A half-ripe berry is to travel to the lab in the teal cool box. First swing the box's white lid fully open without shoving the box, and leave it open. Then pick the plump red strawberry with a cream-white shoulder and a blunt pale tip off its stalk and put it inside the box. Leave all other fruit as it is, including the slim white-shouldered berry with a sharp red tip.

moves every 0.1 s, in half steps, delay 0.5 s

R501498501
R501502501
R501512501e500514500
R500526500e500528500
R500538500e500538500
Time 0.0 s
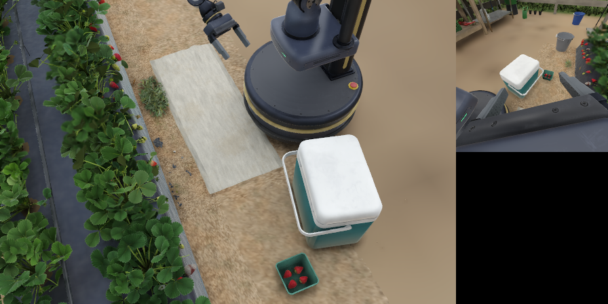C557 R498764521558551437439475425110e527687588

R501546501e497542500
R501548501e496544499
R500544503e497542500
R500542503e500540500
R500542500e500542500
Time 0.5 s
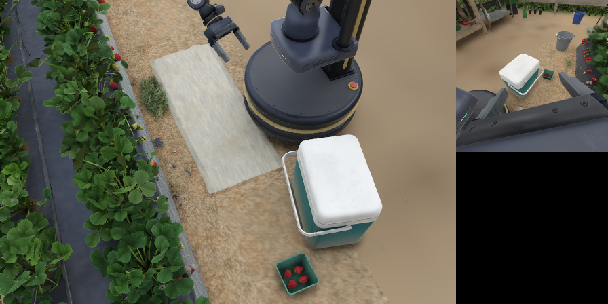C557 R498770521558551437439475424110e527692587

R500538500e500540500
R501534501e501538501
R501536501e501538501
R500536500e500540500
R500540500e500542500
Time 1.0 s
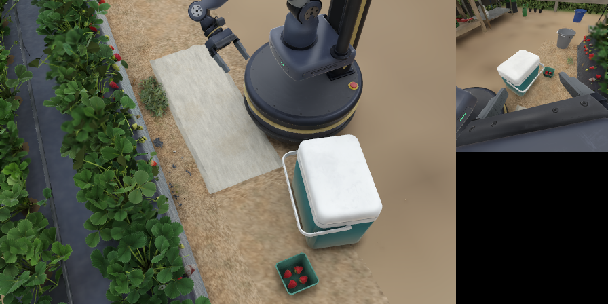C557 R498783521558551437439475424110e527704587

R501540501e500542500
R501538501e501540501
R500536503e501540501
R499532501e504540501
R500518500e504528501
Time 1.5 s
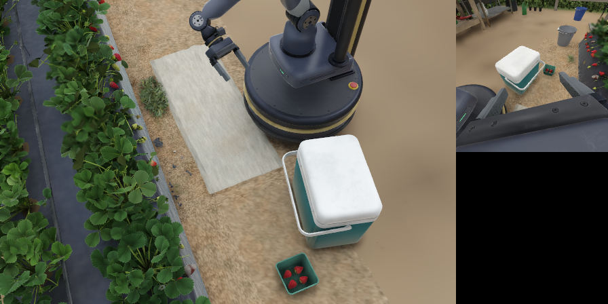C557 R498792521558551437439475424110e527713587

R501506501
R501500501
hold
hold
R504502499
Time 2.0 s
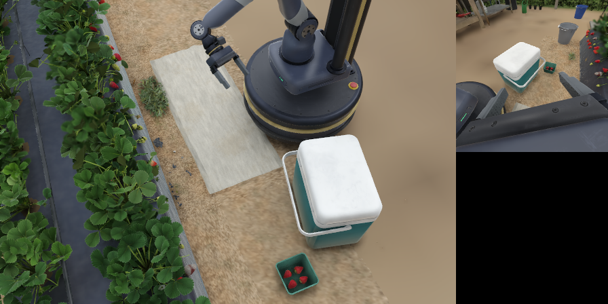C557 R498802521558551437439476424110e527725588

R523512483500504503500
R542522466500508506500
R562530455499512507500
R572538451500514508500
R578540448501516510500
R578538448503516508500
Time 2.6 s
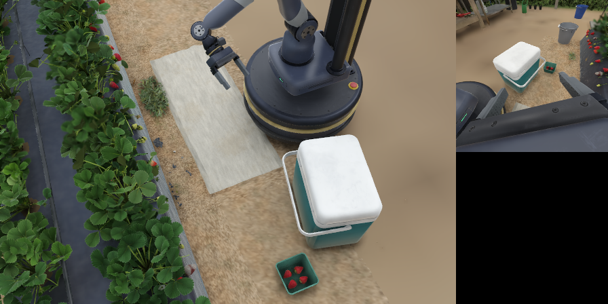C557 R499803521558551436439475425110e529725587

R578536451503516508500
R581538448501516510500
R582536449501516510500
R582536452504516510500
R582534452507514510500
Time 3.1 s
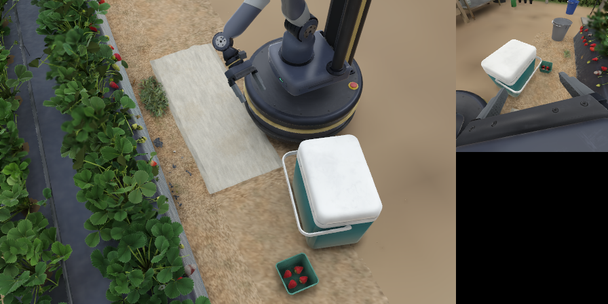C557 R515812509547555431433471432110e538722585

R582532452507514510500
R582530455507516510500
R583528456510516510500
R586528456511514511500
R588528458511514514500
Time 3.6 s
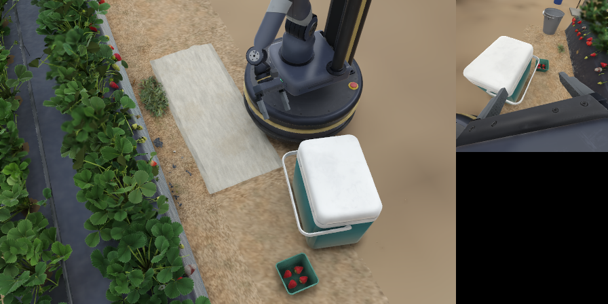C557 R540823493530561427426467442110e551720578

R588526461513514516500
R585526463514514517500
R585526463513514518500
R588524463510514518500
R588522466510516516500
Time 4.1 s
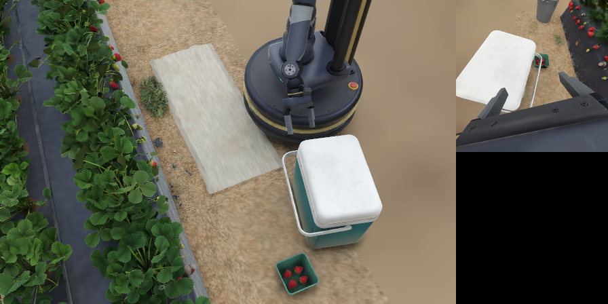C557 R563832480512570430422463450110e564722569

R588524469511518514500
R591526472514520514500
R589528473514518511500
R592532473517518511500
R589534476518518510500
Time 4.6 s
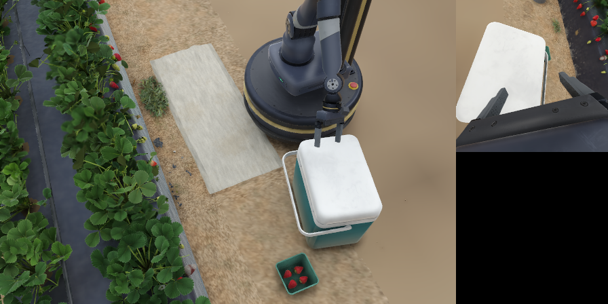C557 R585838471493577437422457455110e577727560

R588542480520518511500
R581550485520518514500
R571558489517516517500
R559560492514516520500
R542554497511514520500
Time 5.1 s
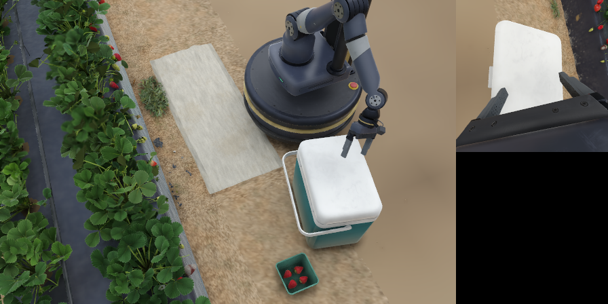C557 R613847462471584453420452464110e601746546

R525538503507510518500
R511516503
R501504501
hold
hold
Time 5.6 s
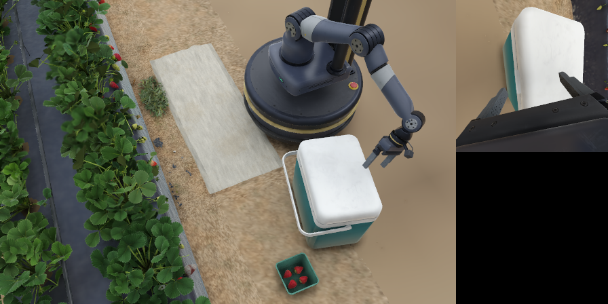C557 R633863459451584474423445468110e618778535

hold
hold
R499496499
hold
hold
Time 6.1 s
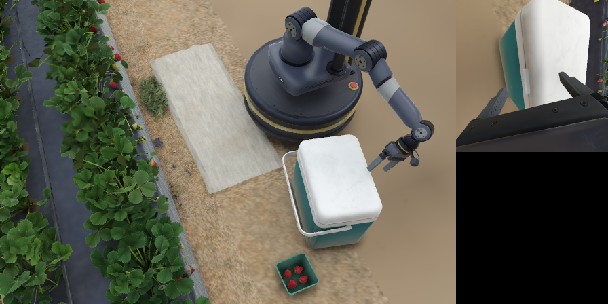C557 R635866460446581477425441469110e620784535

R499498501
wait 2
R494506500497502508500
R490512501494502517500
R487516501491502523500
R484516499489502525500
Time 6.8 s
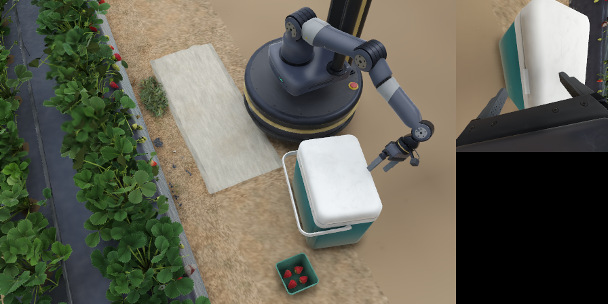C557 R635866460446581477425441469110e620784535

R480514500489502528500
R476510499490502530500
R473506499489502528500
R473502499490502527500
R477498497491500523500
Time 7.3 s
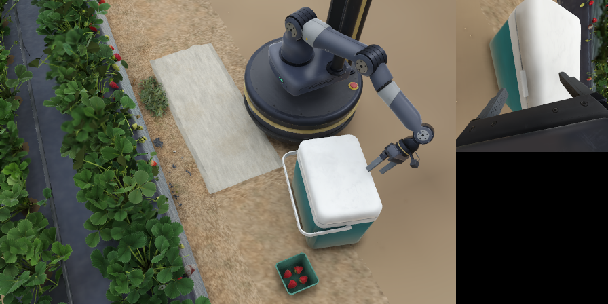C557 R633869460435572475433430474110e622790535

R480494497493500518500
R487472499496500510500
R494450500
R490436499
R487426499500498497500
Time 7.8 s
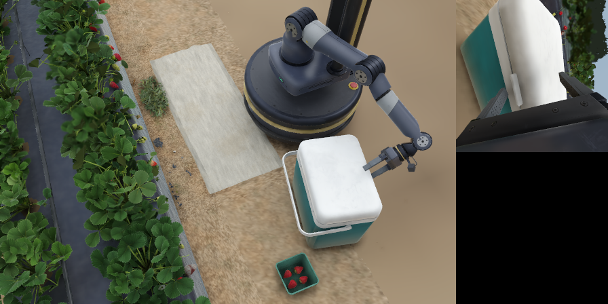C557 R626871459419550470453413482110e625804535

R476424496503496494500
R467420493503496494500
R459420493503496494500
R453416493503494494500
R449416491504494493500
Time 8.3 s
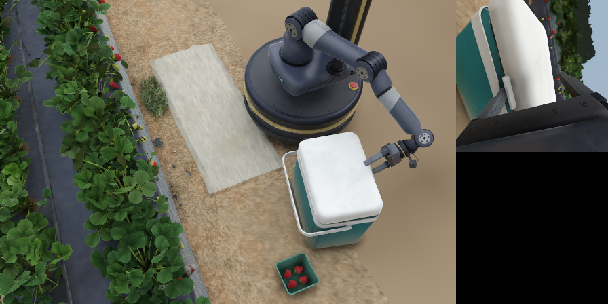C557 R623858458416545468458410484110e624794536

R445418490504494493500
R441424489501494493500
R435426489501494493500
R432436489504494493500
R426440489504494493500
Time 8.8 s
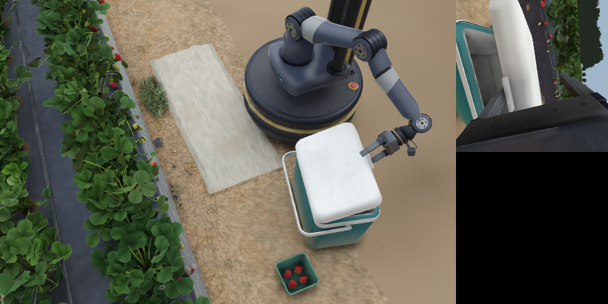C557 R614839457421550466454413480110e618773537

R421446489503494494500
R417452487503494494500
R418462486504494493500
R415466486504494493500
R419474487503494494500
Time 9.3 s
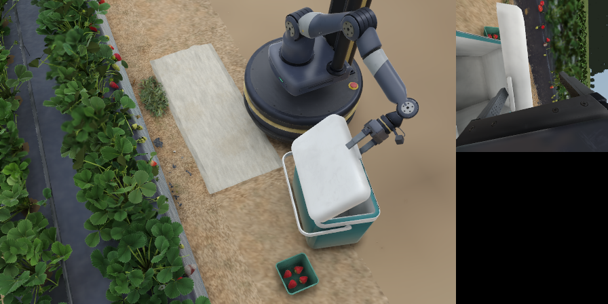C557 R597820453426557463449418474110e604753542

R422484490503496494500
R431490490503496494500
R436494490501496496500
R441498491501496496500
R445502493501496496500
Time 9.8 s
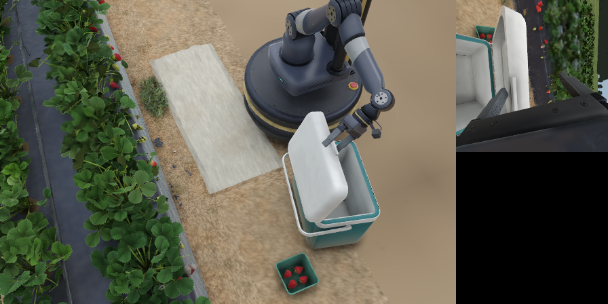C557 R572808449433563461446422468110e587739546

R449502491501498496500
R456504493503498497500
R473502496501498499500
hold
hold
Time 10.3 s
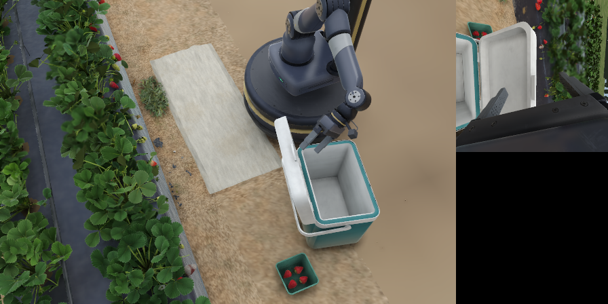C557 R555807446437567460444426464110e577737547

hold
hold
hold
R500500503
hold
hold
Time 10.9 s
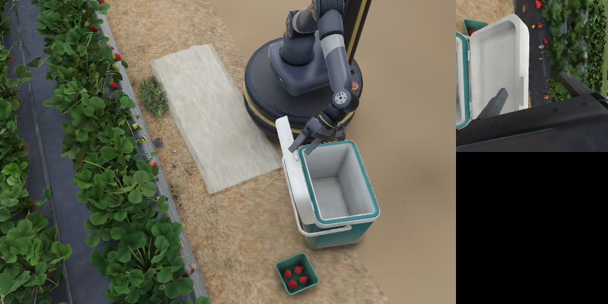C557 R549808445439568460443427463110e574737546

hold
R484474507497502497500
R463448514496504496500
R442436521494506497500
R425442527494508497500
R412472528497508497500
R401502528500510497460
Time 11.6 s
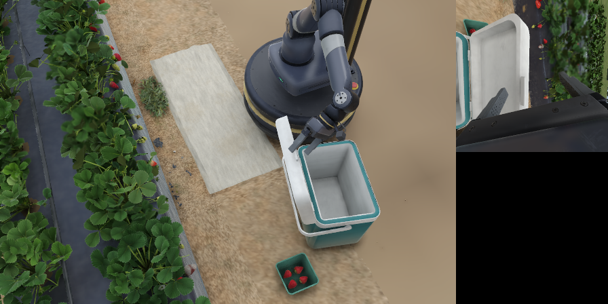C557 R548808445439568460443427463110e575737546

R402526527501510499460
R407538525501508499460
R407550525501508499460
R411552524501508499468
R412558525500508500500
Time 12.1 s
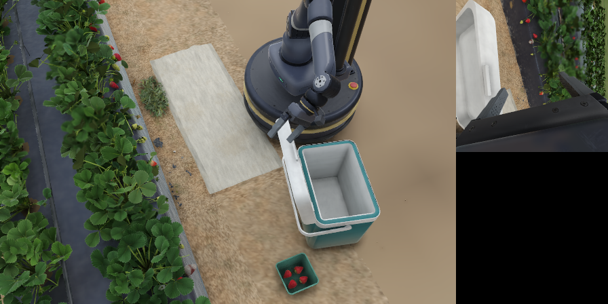C557 R526797452438569462438428470105e565730555

R414560524500508500500
R417562524501508499500
R417564527500508497500
R418564525499508499500
R421562525500506500500
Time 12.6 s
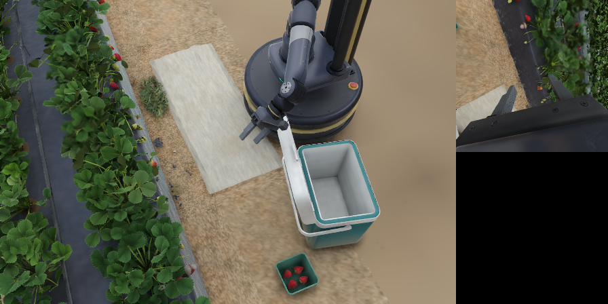C557 R501810459436570468435429474060e555733552

R421564525500506500500
R422562527497506500500
R424564528497506500500
R422566530499506499500
R424566528499506499500
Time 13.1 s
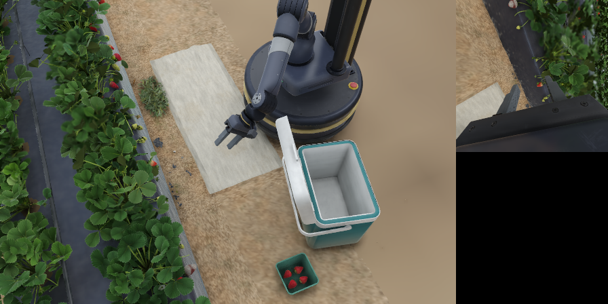C557 R480827464435571472432430478055e545738548

R424564528497506500500
R424566531499506501500
R425566532499506501500
R424568531497506500500
R426564531496506501500
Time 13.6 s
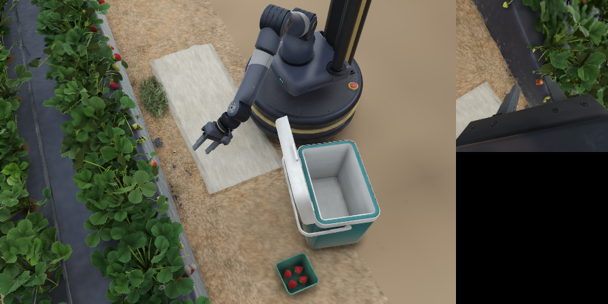C557 R458845472435572476430430483055e531749543

R426564531496506501500
R425568532494506503500
R428566530496506504500
R429564525496506504500
R441554520494504506500
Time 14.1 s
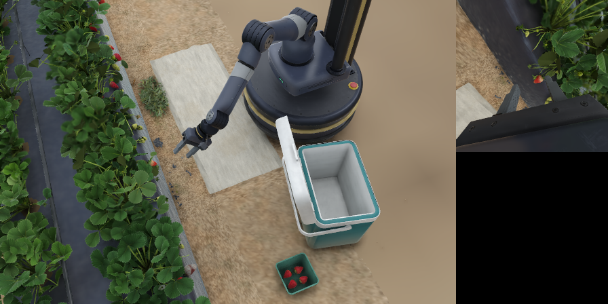C557 R435866481433571478430430489055e514767541

R458538514493502504500
R475520508
R492504503499502501500
hold
hold
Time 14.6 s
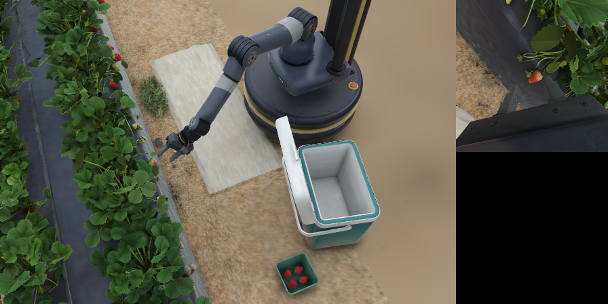C557 R416884488430568479431428496055e502787543

R487510504
R473522507
R467526504
R469522500
R475520500
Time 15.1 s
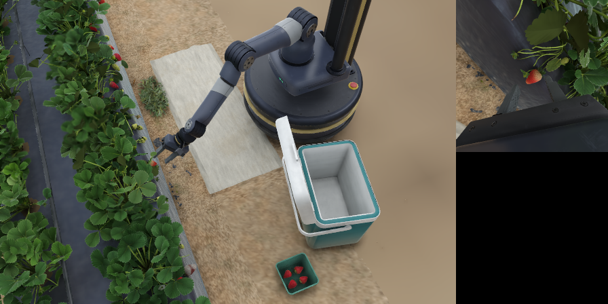C557 R412887489429567479432427498055e501791544

R479516499
R484512496
R489508497500500500497
R493504499
R494500500
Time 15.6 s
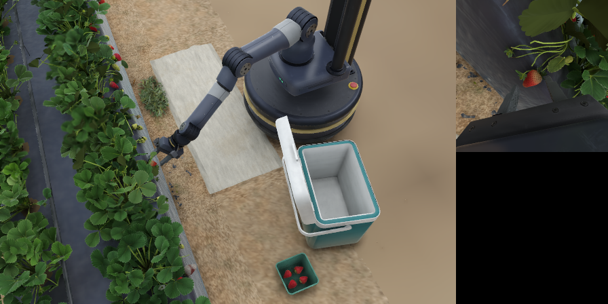C557 R405894490429567479432427498055e498803546

R497500500499500501497
R497500500
R500500500500500500497
R499500501
R497498500500500500497
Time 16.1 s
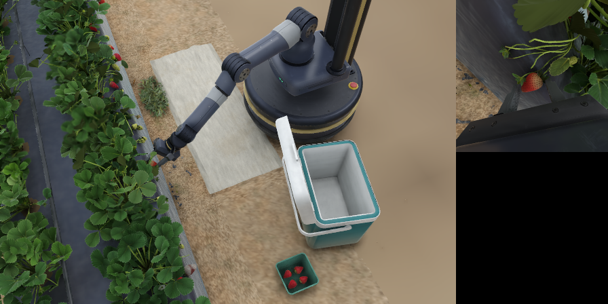C557 R402896489429567479432427497052e497809546

hold
R500498500499500501497
R500496500
R500494500500500500497
R500492500500498500497
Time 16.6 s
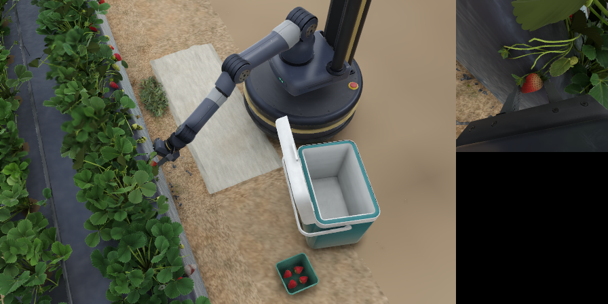C557 R401897489429567479432427497044e497811547

R494480503500498500497
R489466506501498501497
R486456506506494503500
R487454504508492503497
R487448501510490504497
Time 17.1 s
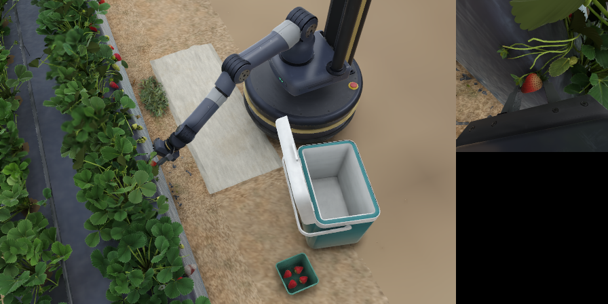C557 R401896489429567479432427497043e497811547

R490448496510490504500
R493448493508490503497
R494450492508490503497
R496454490507492504497
R496454487504494504500
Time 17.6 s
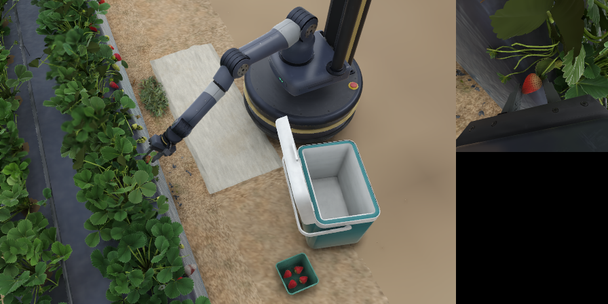C557 R398886490429567479434426488042e496802548

R497460486503496503497
R497464486501498501497
R499472490
R500492500500500500497
hold
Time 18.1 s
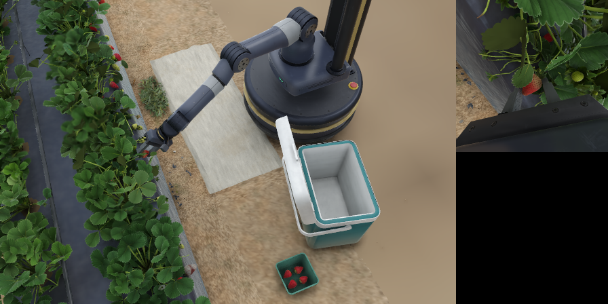C557 R396873488429567479436426478041e497795548

R500500503500500500497
R504496501
R530490507503500500500
R558484513506498500500
R582482520507498499500
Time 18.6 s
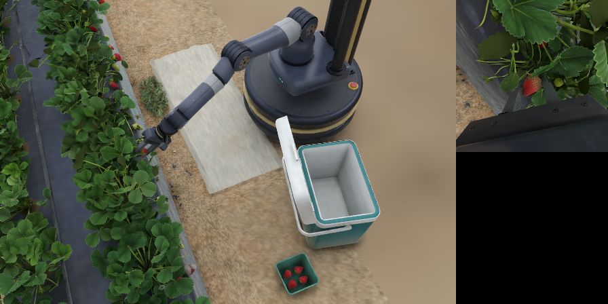C557 R396868486429567479437426477040e497794547

R599484526508496497500
R606486527507494496500
R609490530506492494500
R607494531504492496500
R607494531504492496500
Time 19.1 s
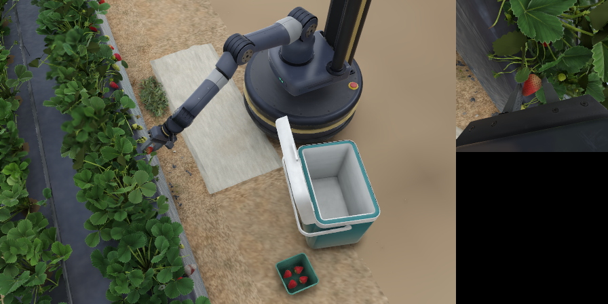C557 R407866488429568480437427473040e502780547

R607496531504492493500
R607496531504492493500
R607496531504490493500
R607498531501490493500
R609498533501490493500
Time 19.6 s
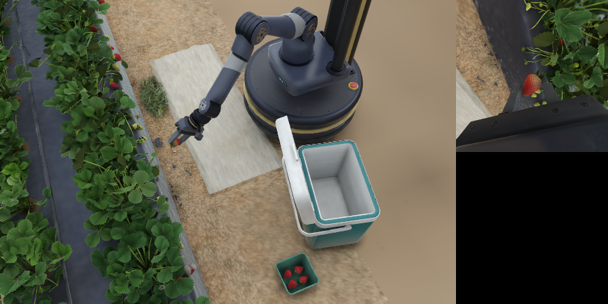C557 R436863496433571479437430465040e514758549

R607498531503490492500
R606498530501488490500
R609498530499488490500
R607498528500488489500
R607498528500486489500
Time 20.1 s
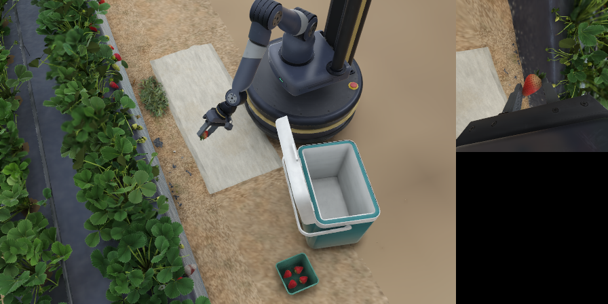C557 R466863504440576475437435457040e526744552

R607498526499486487500
R609498521500486486500
R610498517499484484500
R613498511497484483500
R615498504499484482500
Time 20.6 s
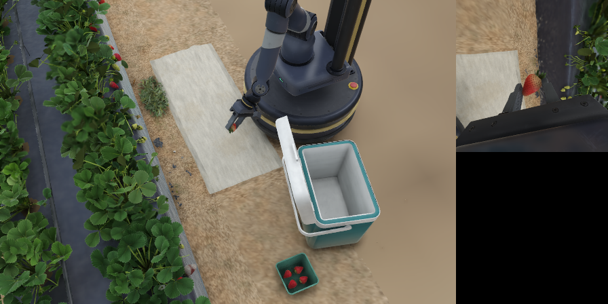C557 R496862512450581468437441449040e538735555

R613498497500484480500
R615498490499482479500
R613498480500482477500
R609496468500484477500
R609494453499484479500
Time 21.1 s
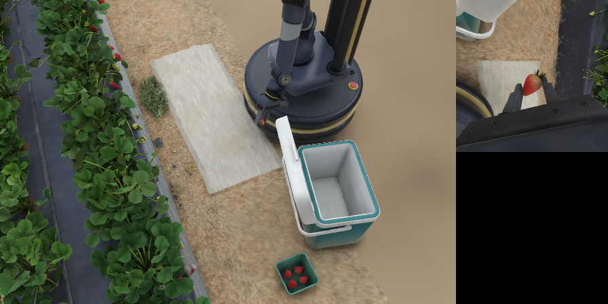C557 R526862516468586461437450441040e552729558

R600492442500484480500
R595492431500486480500
R586494419500486480500
R578496411501488482500
R569498403503488483500
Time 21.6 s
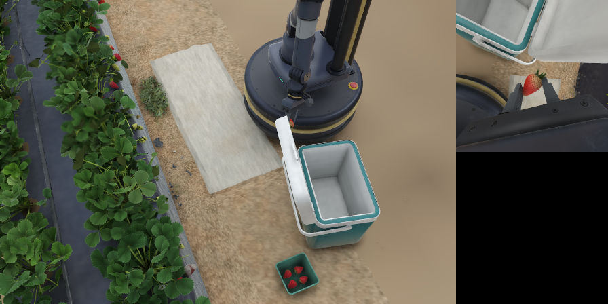C557 R557862510491590458439462431040e564728558

R561502402504490484500
R555504400504490487500
R551508398507488490500
R548516401507488493500
R544520405510490496500
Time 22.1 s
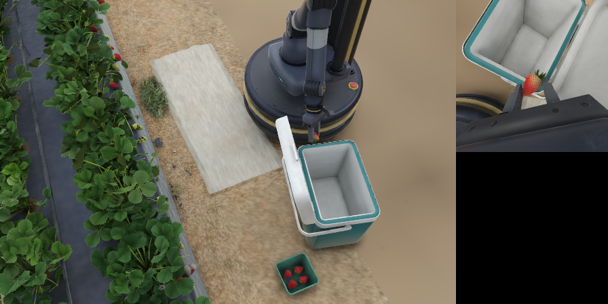C557 R579862490511591460442474423040e570733551

R535522422510492499500
R523520443508494500500
R513512470
R504502490500498500500
hold
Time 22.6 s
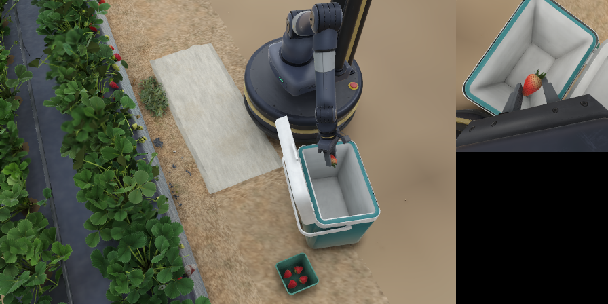C557 R593866464522593470449485416040e574747536

hold
R503526497
R507554493
R513578490
R514586486
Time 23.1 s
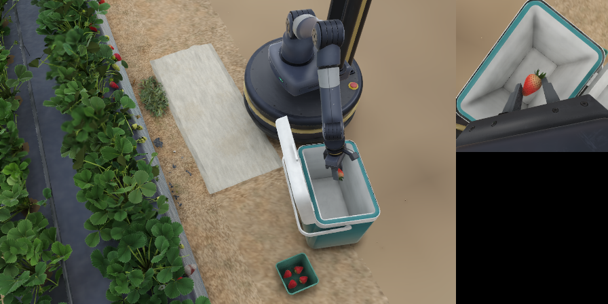C557 R597869456522594474452488413040e576754531

R514592486
R514596486
R514596486
R514596486
R514592486
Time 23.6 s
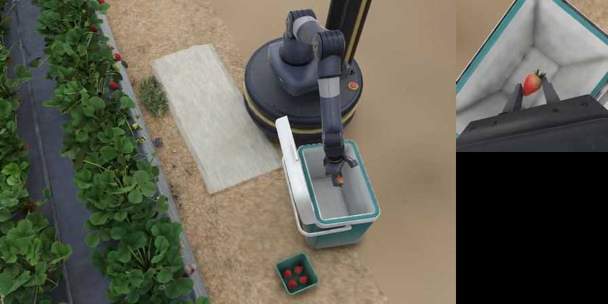C557 R599884453523594474452488413040e578766524

R514596486
R513592484
R511588486
R511576489
R508558492
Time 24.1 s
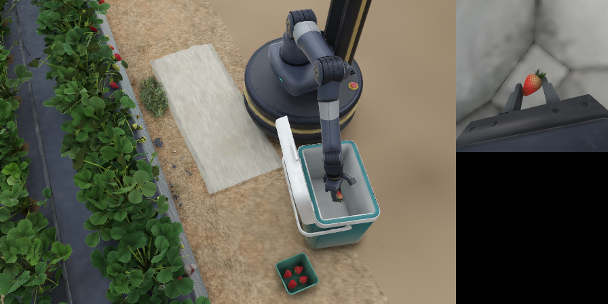C557 R603911449523594475452488413040e581790517

R507544493
R506534494
R504526496
R503520497
R501514496
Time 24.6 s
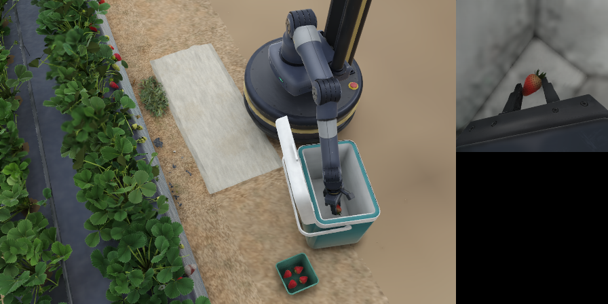C557 R606933446523594475452488413040e583815516

R501512499
R501510499
R501510499
R501504499
hold
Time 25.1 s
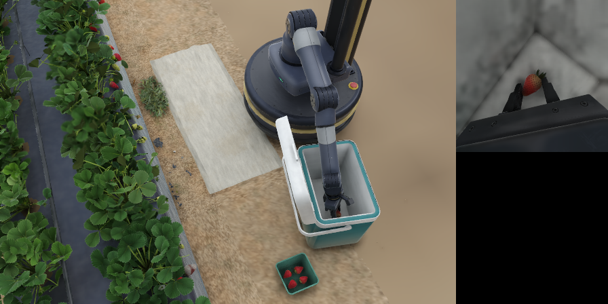C557 R607941444523594474452488413040e583825518

hold
hold
R500496500500500500522
hold
R499496501
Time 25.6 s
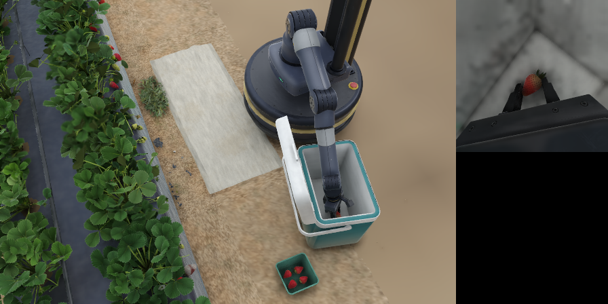C557 R608943444523594474452488413040e583829519

R497492503
R496468504
R492442508
R489418511
R487406516
R486396517
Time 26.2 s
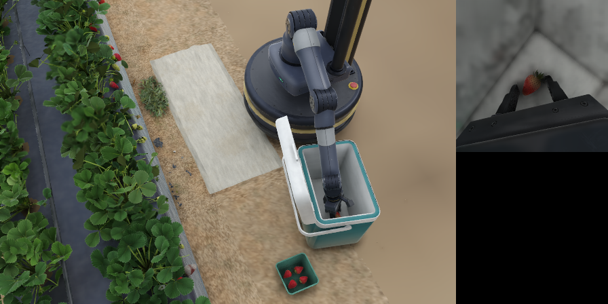C557 R608943444522594474452488413062e583827518

R486394517
R486394517
R484396518
R484394516
R484396516501500499540
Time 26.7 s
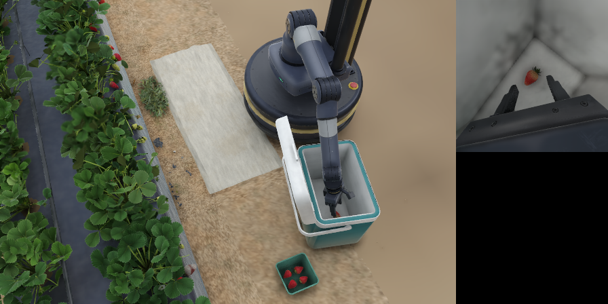C557 R605924447523594474452488413062e582800516

R486394517501500499540
R486396517500500500540
R486398517500500500540
R486402517
R487416513
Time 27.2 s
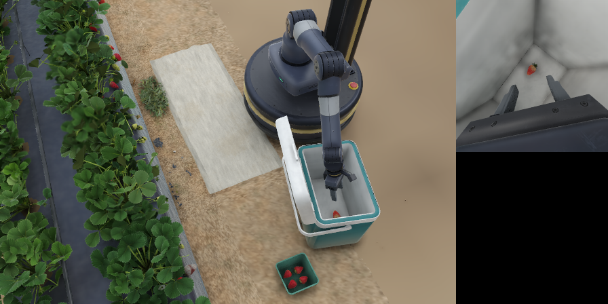C557 R601895452523594474451488413062e579772521

R490432510
R496462507
hold
hold
hold
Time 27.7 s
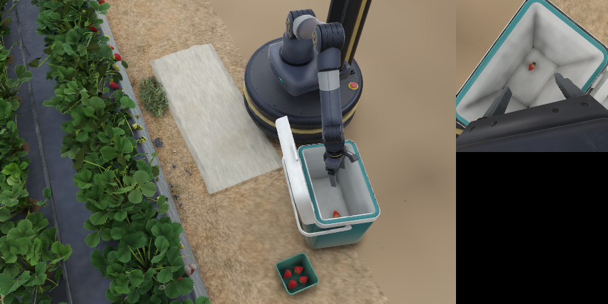C557 R597870456523594474451488414097e576755530

hold
hold
hold
hold
hold
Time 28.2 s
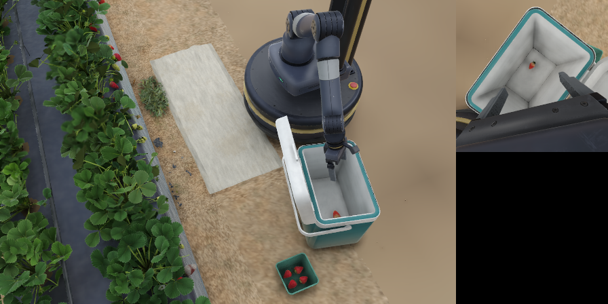C557 R596861457523594474451488414110e575749535

hold
hold
hold
hold
hold
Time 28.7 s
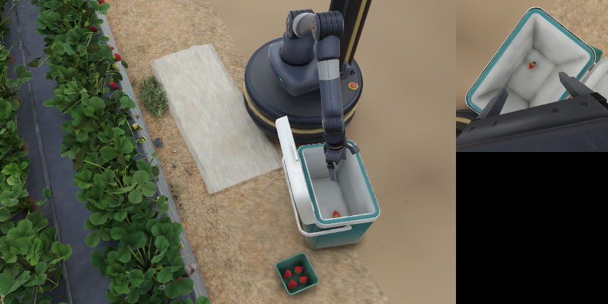C557 R596861457523594474451488413110e575749535

done
